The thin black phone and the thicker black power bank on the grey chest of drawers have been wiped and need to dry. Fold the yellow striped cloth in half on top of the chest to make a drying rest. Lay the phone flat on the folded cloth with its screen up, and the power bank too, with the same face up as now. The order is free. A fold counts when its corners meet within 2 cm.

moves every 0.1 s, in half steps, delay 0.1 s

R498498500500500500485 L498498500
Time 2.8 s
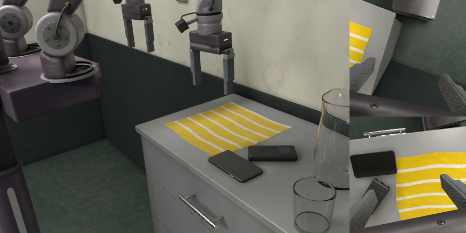C524 R519588489500600500437500577110e467482486 L464576573500600500437500578110e407481563

R498500498500498500500
R498502496500494500500
R501508490500486500500
R504514482500480500500 L496498502
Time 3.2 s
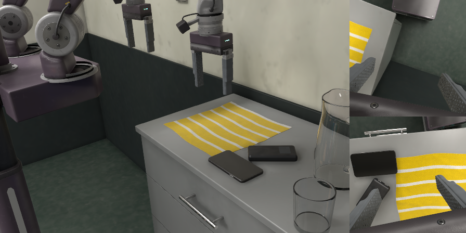C524 R519589488499600500433500574095e468483485 L464576573500600500437500578110e407481563

R508520477500472498500
R511526471500466498500
R511528469500462500500
R513528469500462500500
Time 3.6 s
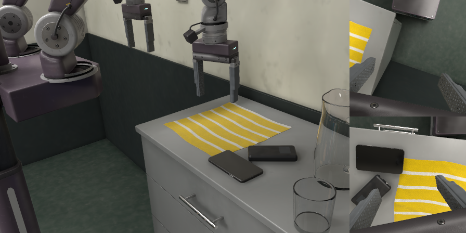C524 R522595482499600500417499556095e473486483 L464576573500600500437500578110e407481563

R513528469498462498500
R511528467498462498500
R511528469500462498500
R513528469500462500500
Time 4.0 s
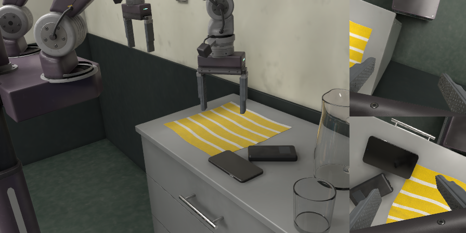C524 R525601475500600500405500531095e477491479 L464576573500600500437500578110e407481563

R513528469498462500500
R513528467498462498500
R511528469500462498500
R511530469500462498500
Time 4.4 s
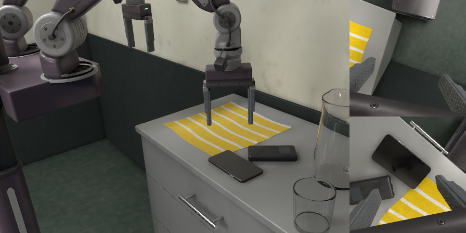C524 R528608469499600500400499503095e482496475 L464576573500600500437500578110e407481563

R513528469500462498500
R513528467500462500500
R513528467498462500500
R511530467498462498500
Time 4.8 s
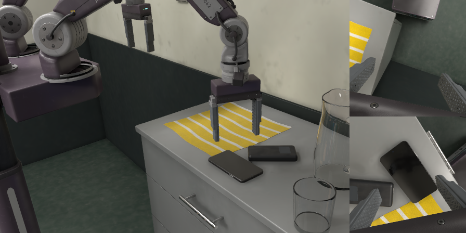C524 R531615462499600500403499475095e485503471 L464576573500600500437500578110e407481563

R511530471500462498500
R508530475500462498500
R506536480500468498500
R503544486498478498500
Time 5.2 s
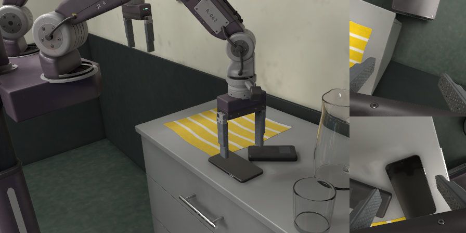C524 R533622456500600501413500450095e488510467 L464576573500600500437500578110e407481563

R501544492498490500500
R498534498
R498518500
R498506502500500498500
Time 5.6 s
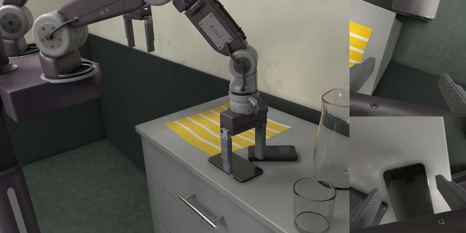C524 R534630455499600500416499447095e491516466 L464576573500600500437500578110e407481563

hold
hold
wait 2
R496496500
R496494500
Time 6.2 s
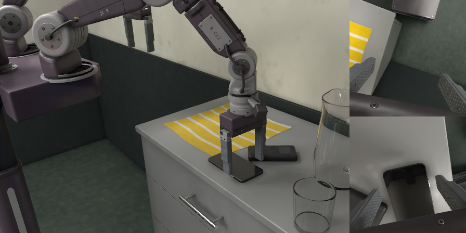C524 R534630455500600500416500446095e491516466 L464576573500600500437500578110e407481563

hold
hold
hold
R498500502
R498504502
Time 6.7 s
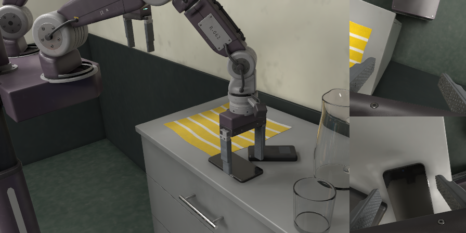C524 R534630455500600500416500446095e491516466 L464576573500600500437500578110e407481563

R498508500
R498508500
R498508500
R498506502
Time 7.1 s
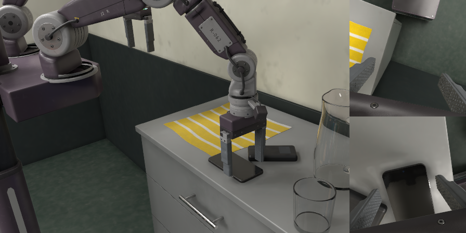C524 R534632455500600500416500446095e491517466 L464576573500600500437500578110e407481563

R498506502
R498508500
R498508500
R498508500
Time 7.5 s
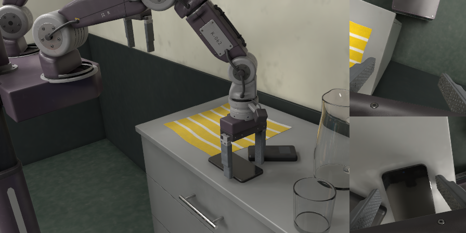C524 R534634456500600500416500446095e492519466 L464576573500600500437500578110e407481563

R498506500
R498506500
R498506500
R496508502
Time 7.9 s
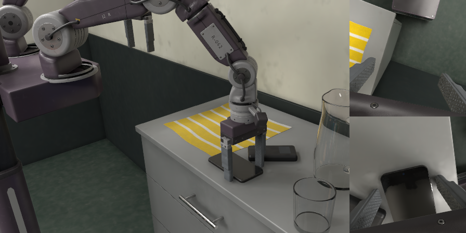C524 R534636455500600500416500446095e492520466 L464576573500600500437500578110e407481563

R498498500
hold
R498498500
hold
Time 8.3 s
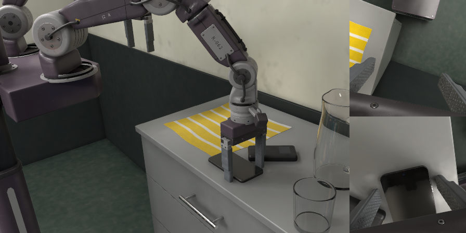C524 R534636455500600500416500446095e492521466 L464576573500600500437500578110e407481563

hold
hold
R496496502
R496492502
hold
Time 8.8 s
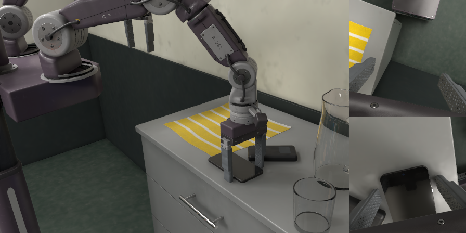C524 R534636456500600500416500446095e492520466 L464576573500600500437500578110e407481563

hold
hold
R498498500500500500468
hold
hold
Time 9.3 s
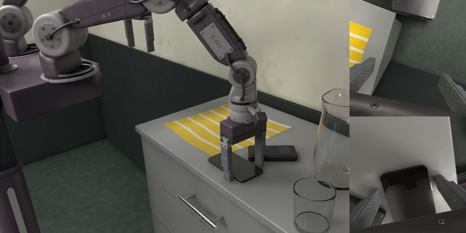C524 R534635456500600500416500446087e492520466 L464576573500600500437500578110e407481563

hold
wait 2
R498492500
R498484500
R498470500
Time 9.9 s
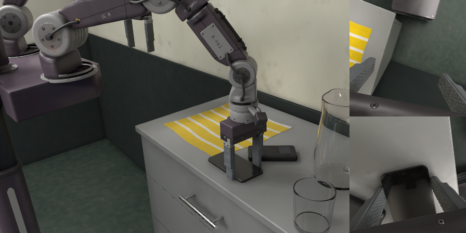C524 R534635455500600500416500446077e492519466 L464576573500600500437500578110e407481563

R498450500
R496448480
R497462446500502500500
R500492434
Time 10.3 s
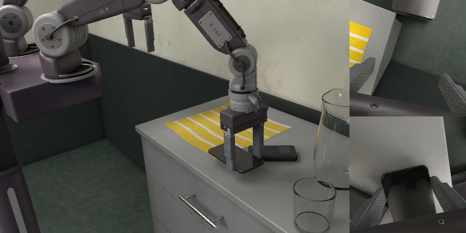C524 R534626452500600500416500446077e489514464 L464576573500600500437500578110e407481563

R500524450500502500500
R500542474
R499538492
R498526500
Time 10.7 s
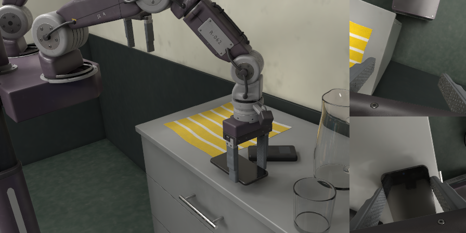C524 R534632443500600500415500448077e490521459 L464576573500600500437500578110e407481563

R496516502
R496510502
hold
hold
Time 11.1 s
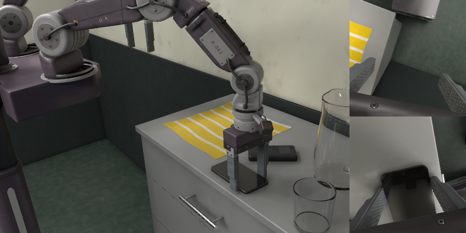C524 R534635443500600500415500447078e491523459 L464576573500600500437500578110e407481563

hold
R498498500
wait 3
R498496500
hold
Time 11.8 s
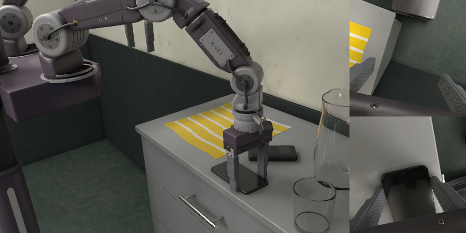C524 R534635443500600500415500447077e491523459 L464576573500600500437500578110e407481563

hold
hold
R496496502500500500516
R496498502
hold
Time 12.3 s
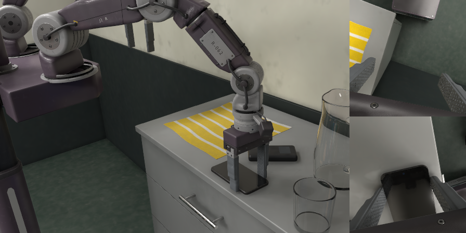C524 R534635443500600500415500447082e491523459 L464576573500600500437500578110e407481563

hold
L498498500500500500460
R498492500 L498502498500498500460
R498484502 L499506494498494500460
R494468505 L501516488498486500460
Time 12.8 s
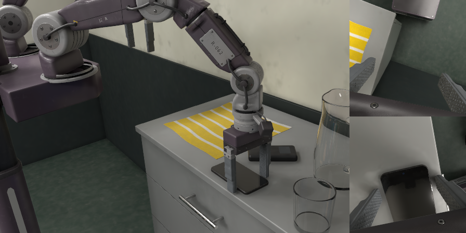C524 R535634443500600500415500448093e490522459 L464577573500600500436500577084e407482563

R491452513500500500460 L506526480496478500464
R481446532502500498460 L508534475496470500500
R469454560502500498460 L511540469494464499500
R459468579502500498460 L511546465494462497500
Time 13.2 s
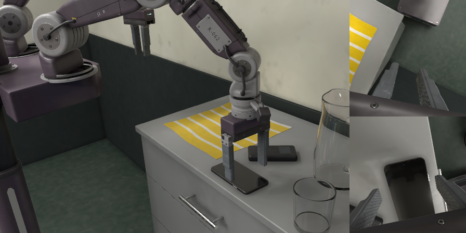C524 R532626448501600500415501448067e487510463 L466583568499600497423501564034e411485562

R454486588502500500481 L513546465494462497500
R452498590502500500500 L513546465492462499500
R452506590502500498500 L513546465492462499500
R457514581 L513546465494462497500
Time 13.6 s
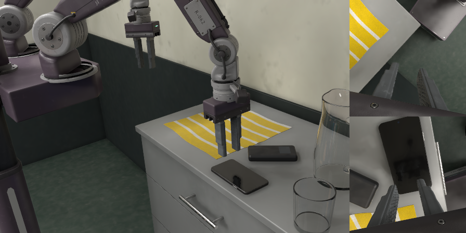C524 R523623466502600501415502448034e485502474 L469593561501600493408504540034e417489560

R464522565 L513544465494460497500
R474522546502500500500 L513544465492460499500
R483516529 L513544465492462499500
R491508515 L513546465494462497500
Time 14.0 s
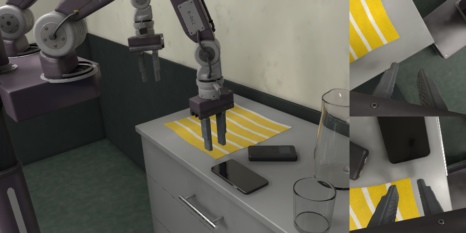C524 R517628479503600501415503448034e486503480 L472603553504599489401505512034e422495558

R495502506 L513546467494462497500
L513546467492462497500
L513546471492460499500
L510548473494460499500
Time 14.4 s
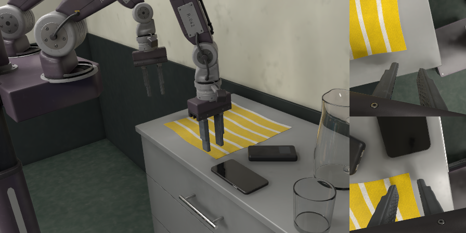C524 R516629480503600502415503448034e486503480 L476613546508599486402505483034e426501555

L510550473494462497500
L510546475494464497500
L508542481494468499500
L505532486496476500500
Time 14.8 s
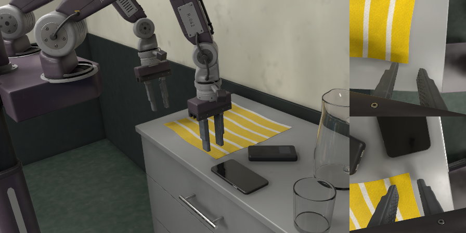C524 R516629480503600502415503448034e486503480 L478624541512598485410504457034e430508553

L501520492496486498500
L500508496498492498500
hold
hold
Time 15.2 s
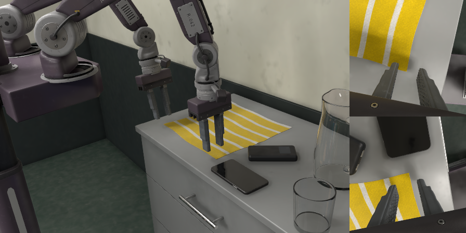C524 R516628480503600502415503448034e486503480 L479628539514598484415504448034e431510552

hold
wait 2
L494496499
hold
L496498500
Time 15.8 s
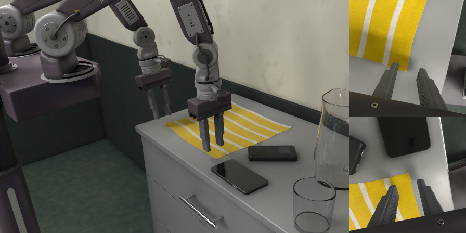C524 R516628480503600502415503448034e486503480 L479628539514598484415504448034e431510552

hold
hold
R498500500 L498502500
R500512496 L504512498
R503522492 L508522495
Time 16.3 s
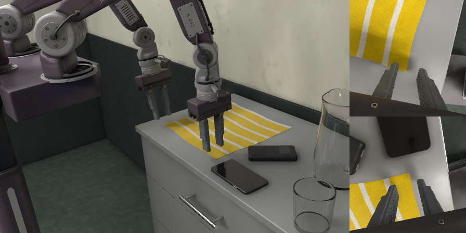C524 R517630480503600502415503448034e487504480 L479629539514598484415504448034e432511552

R505524492 L511524493
R505520494 L509522493
R500512496500500498500 L504514496
R498506498 L500506500
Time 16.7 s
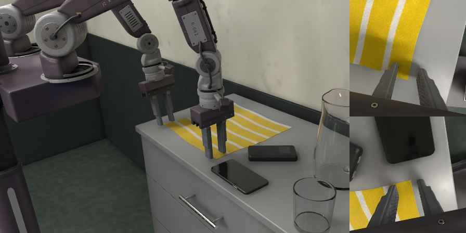C524 R518634478503600502415504448034e489508479 L482634537514598484415503448034e433516551

R496504500 L496502500
L498504500
R498502502 L498504500
R498504502500500500493 L500504500500500500494
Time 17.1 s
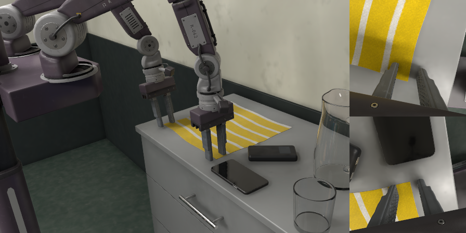C524 R518635478503600502415504448034e490509479 L482635537514598484415504448034e434517551

R500502502
R502500502500500500486 L502500502500500498487
R504500504 L504500504
R504500504500500500494 L506500505500500500480
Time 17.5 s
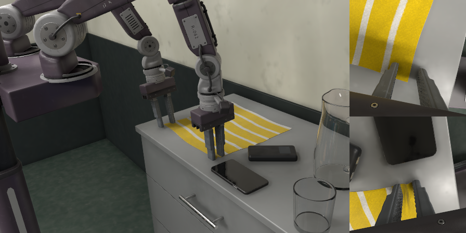C524 R518636479503600502415504448020e490509479 L482635538514598484415504448034e434518551

R504502504 L506500505
R504502504500500500495 L502500504500500500494
R504502502 L502502502
R504504502500500500495 L502502502500500500495
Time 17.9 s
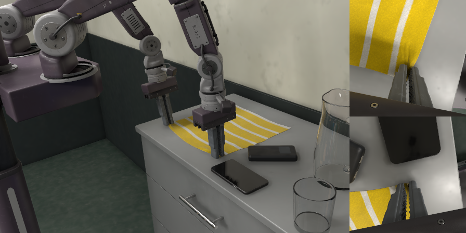C524 R519636479503600502415504448008e490510480 L484635538514598484415504448007e434519552

R504504502 L504504502
R504504504 L504504504
R504504504 L504504504
R504504504 L504504504
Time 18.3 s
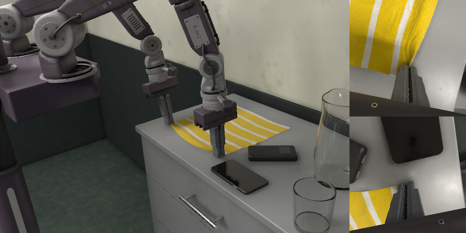C524 R520636480503600502415504448002e490510480 L485635539514598484415504448002e435519552

hold
R502504502
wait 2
R496496500 L496496500
R492484497 L492484497
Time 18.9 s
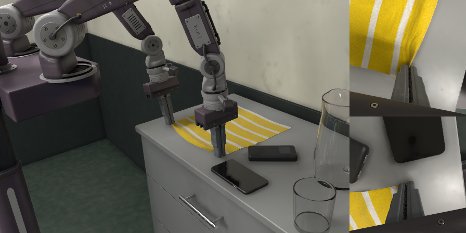C524 R521635480503600502415504448002e490510480 L485635539514598484415504448002e434519552

R485462493 L485462493
R477440488498500502500 L477442488498500502500
R469426485 L469426483
R467420483 L467420483
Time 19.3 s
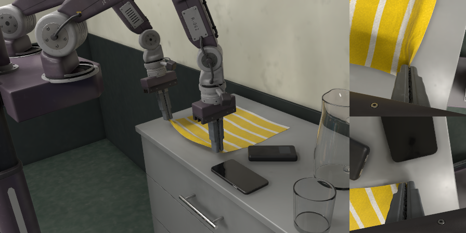C524 R518627478503600501415503448002e485500479 L482626537514598484415503448002e430509551

R469418483500500504500 L467420483498500504500
R469420483 L469422483
R471426483498500504500 L473426486
R475436486 L475434486500500504500
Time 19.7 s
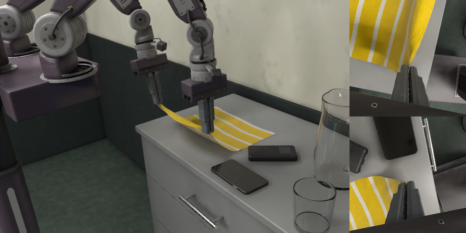C524 R512610475502600501415502448002e474487478 L476610533513598483415502448002e422496550

R481452490 L481452490
R486470495500500502500 L486470495
R494486497
L498496500
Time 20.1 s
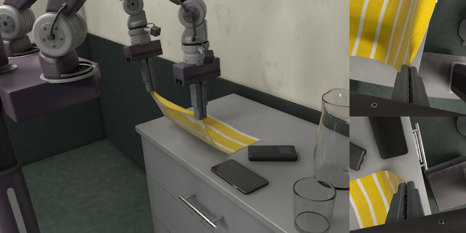C524 R508601473501600500415501448002e469483478 L473601532511598483415501447002e418491549

hold
hold
hold
hold
hold
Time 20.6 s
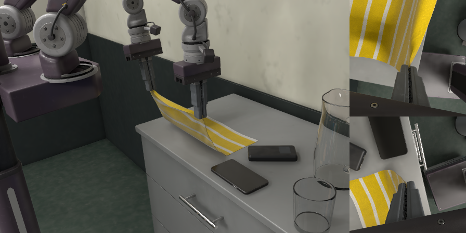C524 R508601473500600500415500448002e469483478 L473601532511598483415500447002e418491549

R506498505 L506500505
R515498511 L515498511500500498500
R532498523 L532498523502500496500
R549498534 L549500534503500494500
R564504544 L563506542505500490500
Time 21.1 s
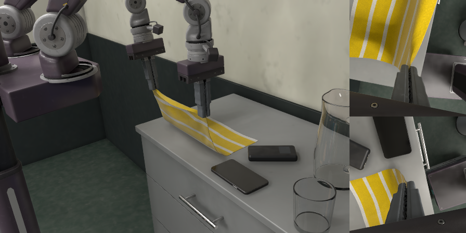C524 R514601476500600500415500448002e472486480 L478601535512598484415502448002e421494551

R570516548 L570516546507500489500
R570532546 L570532544507500489500
R565546542 L565546542507500487500
R559556537 L557556537507500485500
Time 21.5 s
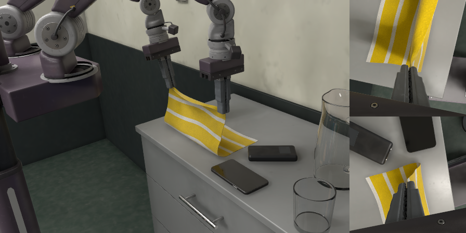C524 R528606485499600500415499448002e482497485 L493606544518597487415509448002e428504554

R553562535500500498500 L553562533507500485500
R548564530 L547564532507500487500
R542562528 L544562530507500489500
R534554523 L534554523507500491500
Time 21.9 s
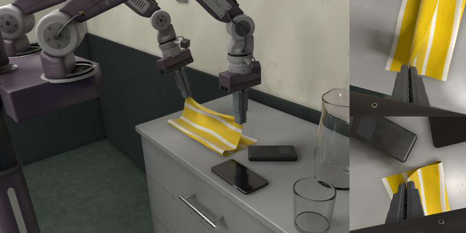C524 R540619492499600500415499448002e491513489 L504619551527596492416519449002e434518556

R527546518 L525544516505500492500
R519540512 L519538512503500492500
R515536509 L515538511
R511530509 L511532509
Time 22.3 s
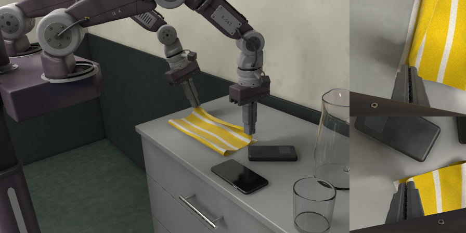C524 R546630496500600500415500448002e495524491 L510629554531595495417524450002e437528557

R507522507 L507522507502500498500
R502510504 L502510502
L498502500500500498500
hold
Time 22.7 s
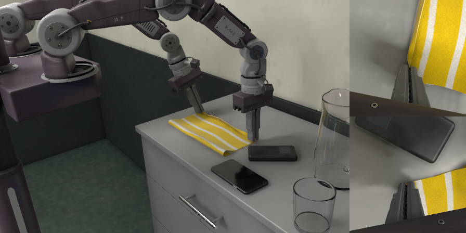C524 R548634497500600500415500448002e495528491 L512633555532595496417526450002e437532557

hold
hold
R498498500500500500522 L498498500500500500522
hold
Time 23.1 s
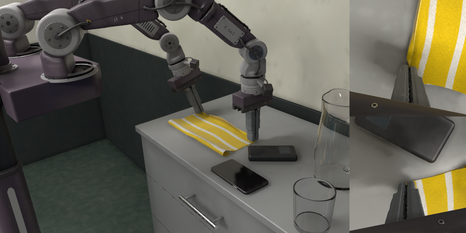C524 R547634497500600500415500448002e495528491 L511633555532595495417526450002e437532558

hold
hold
hold
R506498505 L504498504
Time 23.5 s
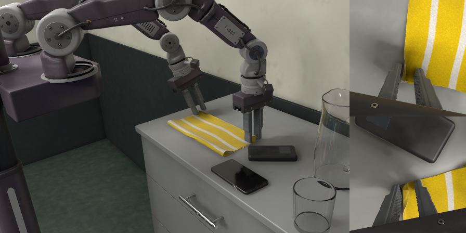C524 R547634497500600500415500448024e495528491 L512633555532595495417526450024e437532557

R513496511 L513498511
R521490516 L521490516
R523480516500500500540 L523480518500500500540
R514458505500500500540 L515456515500500498540
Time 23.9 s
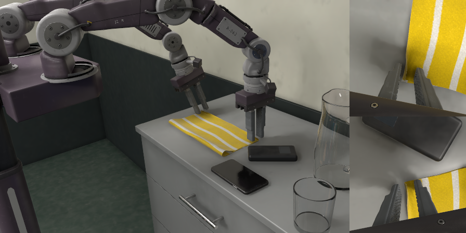C524 R551633499500600500415500448024e496533492 L515632558532595495417525450024e438536559

R499436488500500500540 L499432516500500498540
R480444452500500498540 L473422530500500498540
R463470417500500500540 L448426550500500500540
R457490398500500500524 L434432563500500500517
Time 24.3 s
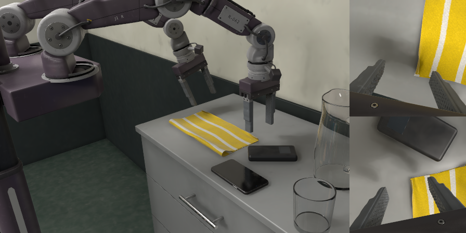C524 R550623493500600500415500448100e494521487 L513619563533594495418526450104e434520563

R455496394 L432436568
R455496394 L436446563
R455496394 L443454555
R457498394 L458466541
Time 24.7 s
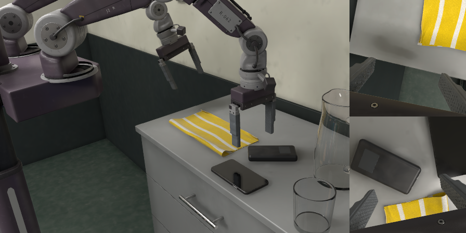C524 R542622471500600501415501448108e491513474 L500607576533594495418527450110e426503570

R457500396 L472476526
R461514414 L485488513
R467532437
R479538466
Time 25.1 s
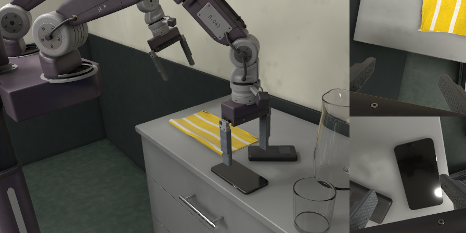C524 R533624451500600501415501448108e489513463 L496602581533594495418526450110e424500571

R489530489
R494516501
hold
hold
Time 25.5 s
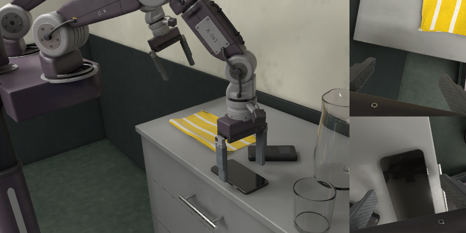C524 R532630448500600500415500448108e489516462 L496603581533594495418526450110e424500571

L496498500
R498498500
R498502502
R495508506
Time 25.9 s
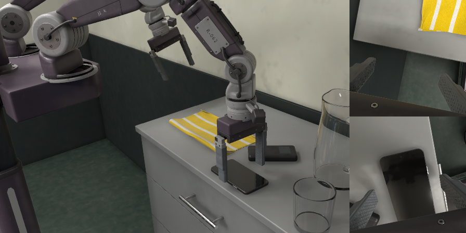C524 R532630448500600500415500448108e489516462 L496603581533594495418526450110e424500571

R493516511
R488520517500498500500
R491520515
R493514511
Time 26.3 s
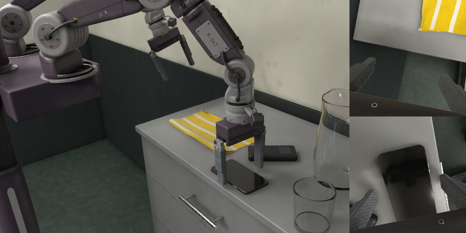C524 R530634451500600500415500447108e490518463 L496603581533594495418526450110e424500571

R495506506
hold
hold
R496498502500500500460
R498498502500500500460
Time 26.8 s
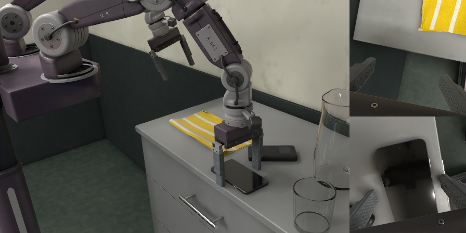C524 R530636452500600500415500447108e491518464 L496603581533594495418526450110e424500571

R498498500500500500460
R498498500500500500474
hold
R496490500
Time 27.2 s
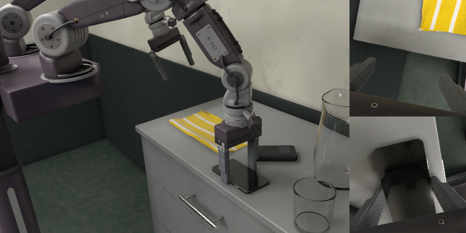C524 R530636452500600500415500447077e491518464 L496603581533594495418526450110e424500571

R496480500
R498458502
R498436504
R489436531
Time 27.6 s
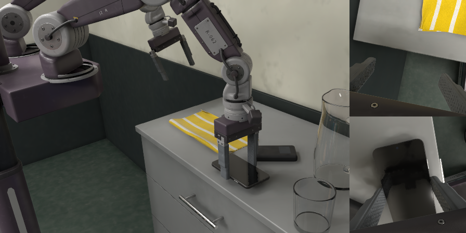C524 R530628452500600500415500447078e489512465 L496603581533594495418526450110e424500571

R480452565
R474472590
R473488600
R473496604
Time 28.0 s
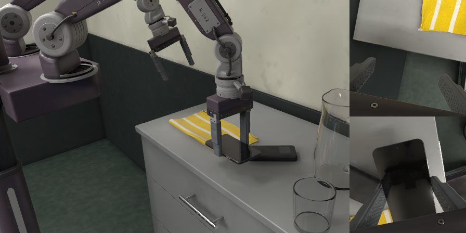C524 R526622469500600499415500447078e486503475 L496603581533594495418526450110e424500571

R471498604
R471498604
R471498606
R471498606502502500500
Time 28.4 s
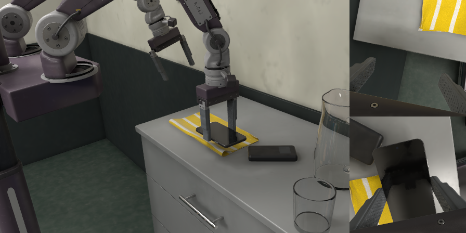C524 R520622491500600499415499447078e485501488 L496603581533594495418526450110e424500571

R473498606
R471498606
R471498606
R471498606
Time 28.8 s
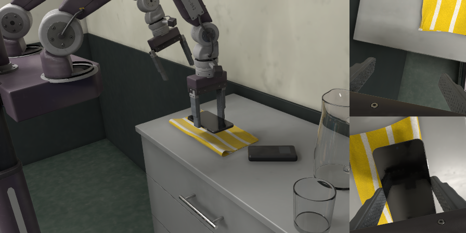C524 R515622513500600499415500448078e482500502 L496603581533594495418526450110e424500571

R473500604
R479522580
R486546551
R492554523
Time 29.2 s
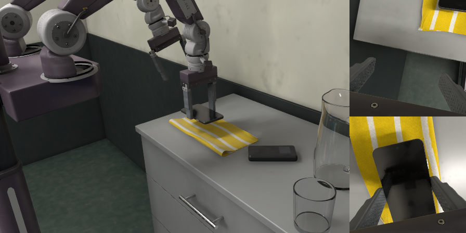C524 R511627530500600499415499448078e480505513 L496603581533594495418526450110e424500571

R497544508
R498530500
R498520500
R498510500
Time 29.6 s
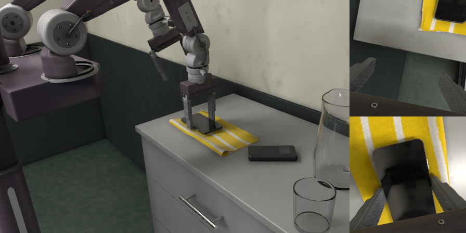C524 R511635530499600500415500448078e483511515 L496603581533594495418526450110e424500571

hold
hold
R498498500500500500516
hold
hold
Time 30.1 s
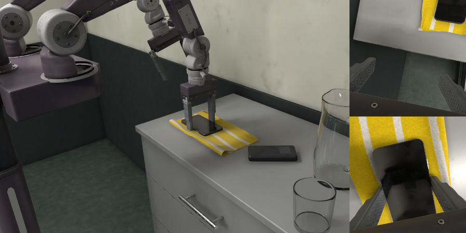C524 R511635531500600500415500448078e483512515 L496603581533594495418526450110e424500571

R496498500
hold
R498490500
R498478500
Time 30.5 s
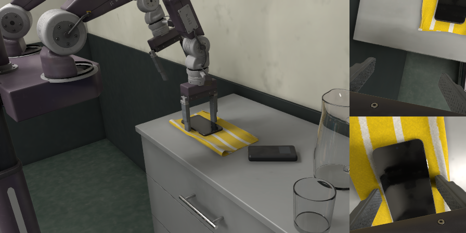C524 R511635531500600500415500448094e483511515 L496603581533594495418526450110e424500571

R498462500500504498500
R496448500500512498500
R496446500502522500500
R500450500502532500503
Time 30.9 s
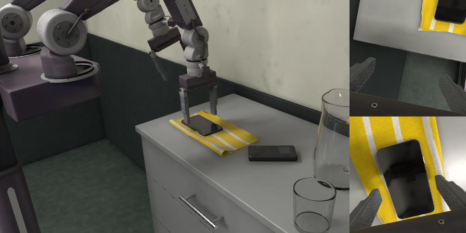C524 R511625531501600501411501455094e479504513 L496603581533594495418526450110e424500571

R505462492502538498500
R509470487502540498500
R516482477502540498500
R521490468502538498500
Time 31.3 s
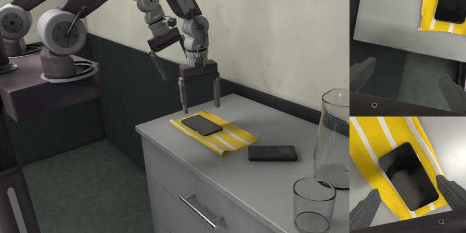C524 R513619528502600502402503482097e478499510 L496603581533594495418526450110e424500571

R525496464502538498500
R527498462502538498500
R525498462502538498500
R525498462502538498500
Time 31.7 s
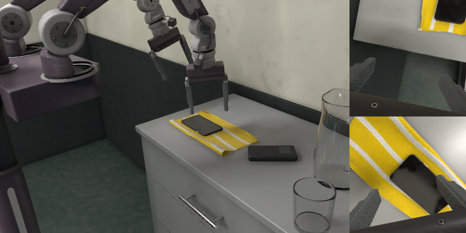C524 R519619520504600503401503510097e480499504 L496603581533594495418526450110e424500571

R525498464502540498500
R527498464502540498500
R525498462502538498500
R525498462502538498500
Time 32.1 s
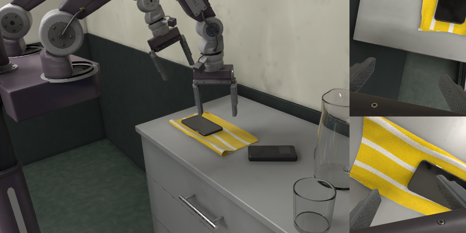C524 R525619512506600504408504539097e483500499 L496603581533594495418526450110e424500571

R525498462500538498500
R525498462500538498500
R525498462502538496500
R525498462502540496500
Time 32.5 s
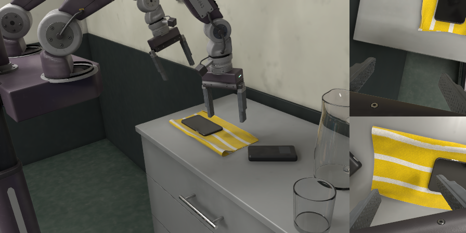C524 R531619504508600504422504563097e485502494 L496603581533594495418526450110e424500571

R525496462502540498500
R525496462502538498500
R527498462502538496500
R525498462502538498500
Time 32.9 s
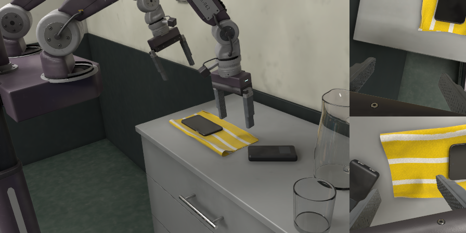C524 R537619496510599503444503583097e487504489 L496603581533594495418526450110e424500571

R525498462502538498500
R525498462500538498500
R525498462500540498500
R525498464502540498500
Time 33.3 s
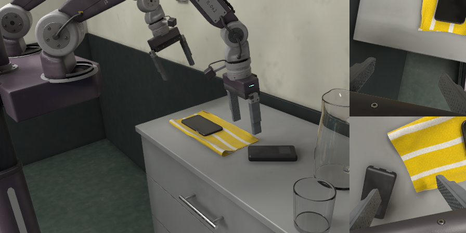C524 R543619488511599501469503595097e489507485 L496603581533594495418526450110e424500571

R525496462502538496500
R525498462502538496500
R525500464502538496500
R523504468502538498500
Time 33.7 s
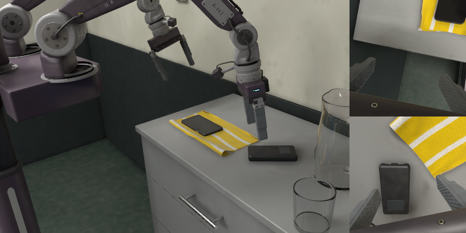C524 R549619480513599500498501600097e490510481 L496603581533594495418526450110e424500571

R521516472500530498500
R518528477500522498500
R513532485
R507528493500504498500
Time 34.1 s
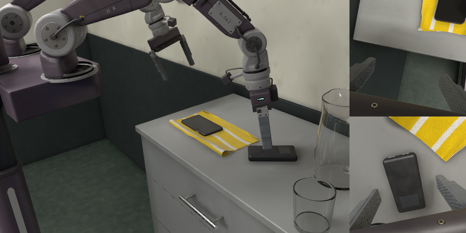C524 R553625475513599498515500599097e493518479 L496603581533594495418526450110e424500571

R502516498
hold
hold
hold
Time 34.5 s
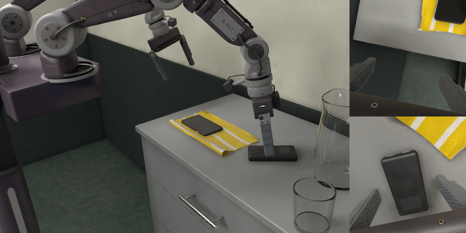C524 R554627475514599498515500599097e494520479 L496603581533594495418526450110e424500571

hold
R500504498
R504514498
R506526499
R508532499
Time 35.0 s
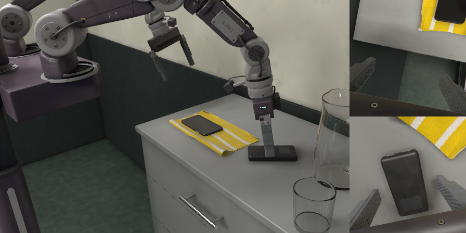C524 R555629474514599498515500599097e495523479 L496603581533594495418526450110e424500571

R508528497
R506520497
hold
hold
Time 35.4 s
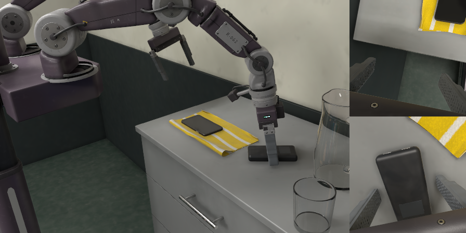C524 R557635474514599498515500599097e496529479 L496603581533594495418526450110e424500571

hold
hold
R498498502500498500460
R498498502500498500460
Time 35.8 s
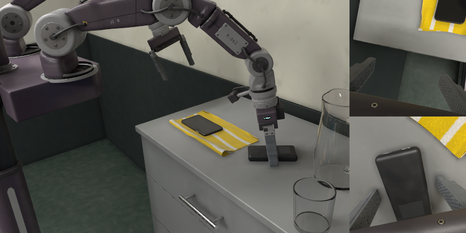C524 R557635474514599498515500599097e496529479 L496603581533594495418526450110e424500571

R496498500500500500460
R496498500500502500482
R496496500
R496486500500500500500
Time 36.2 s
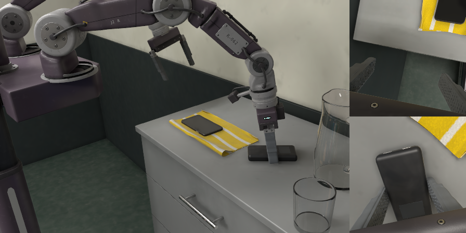C524 R556635474514599498515500599065e496529479 L496603581533594495418526450110e424500571

R498474500500498500500
R498454502500488500500
R494440503500478500500
R483440517500470500500
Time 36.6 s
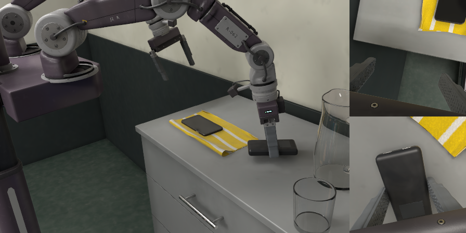C524 R556627474514599499507500600065e495522478 L496603581533594495418526450110e424500571

R467452531500466500500
R450472548500462500500
R439488561500462500500
R432496566500462500500
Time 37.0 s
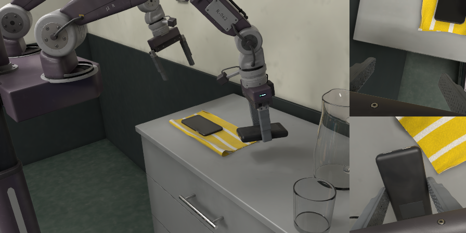C524 R548621483514599503480500598065e490510482 L496603581533594495418526450110e424500571

R432498566500462502500
R432498564500462502500
R437502561502464502500
R450524546502474500500
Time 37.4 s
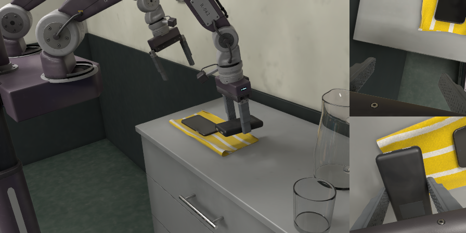C524 R534622497513599506454500589065e487503489 L496603581533594495418526450110e424500571

R467546529500484500500
R485550513
R496540504
R498528500
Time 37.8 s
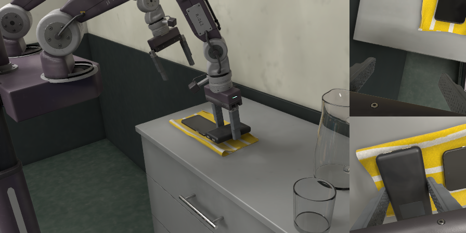C524 R530632501512599507448500585065e489509492 L496603581533594495418526450110e424500571

R496518500
hold
hold
hold
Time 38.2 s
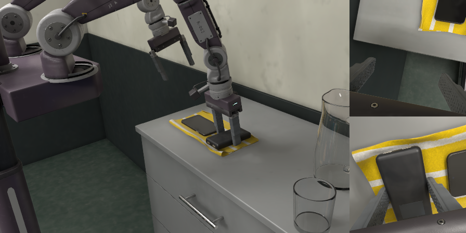C524 R530634501512599507448500585065e490511492 L496603581533594495418526450110e424500571

hold
R498498500500500500516
hold
hold
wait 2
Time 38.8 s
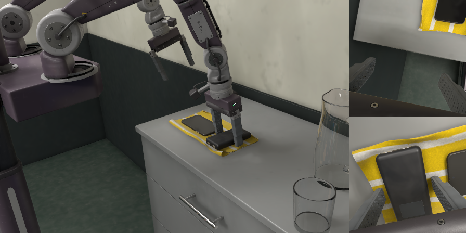C524 R530634501512599507448500585081e490511492 L496603581533594495418526450110e424500571

R498490500
R498480500
R498460502
R496442500500500500529
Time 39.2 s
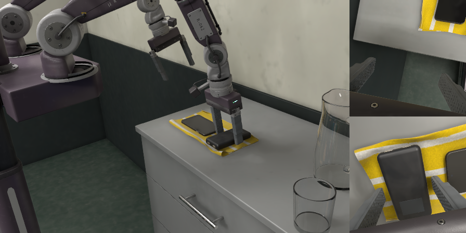C524 R530630501512599507448500585081e489508492 L496603581533594495418526450110e424500571

R495424492
R498414482
R497416464
R499424448
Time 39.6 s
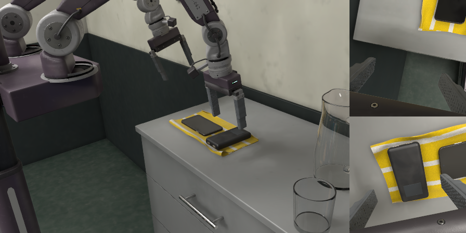C524 R530614497512599507448500585110e482496488 L496603581533594495418526450110e424500571

R497438446
R498450454
R499464470
R498478482500500500500
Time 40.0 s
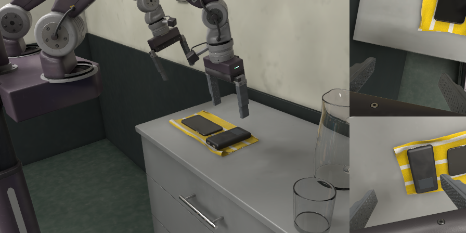C524 R530603487512599507448500585110e477490483 L496603581533594495418526450110e424500571

R497488492
hold
hold
hold
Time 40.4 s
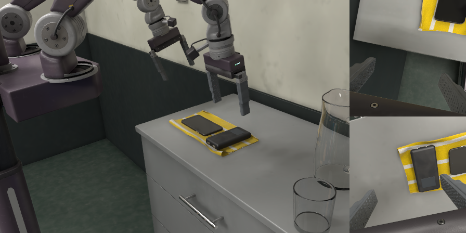C524 R530602486512599507448500585110e476490482 L496603581533594495418526450110e424500571

hold
hold
hold
hold
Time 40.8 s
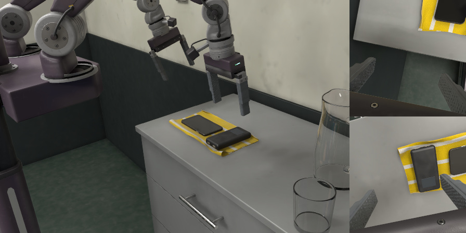C524 R530602486512599507448500585110e476490482 L496603581533594495418526450110e424500571

hold
hold
hold
hold
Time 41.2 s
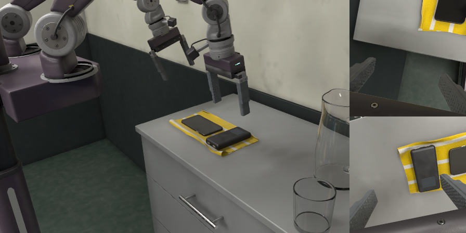C524 R530602486512599507448500585110e476490482 L496603581533594495418526450110e424500571

done
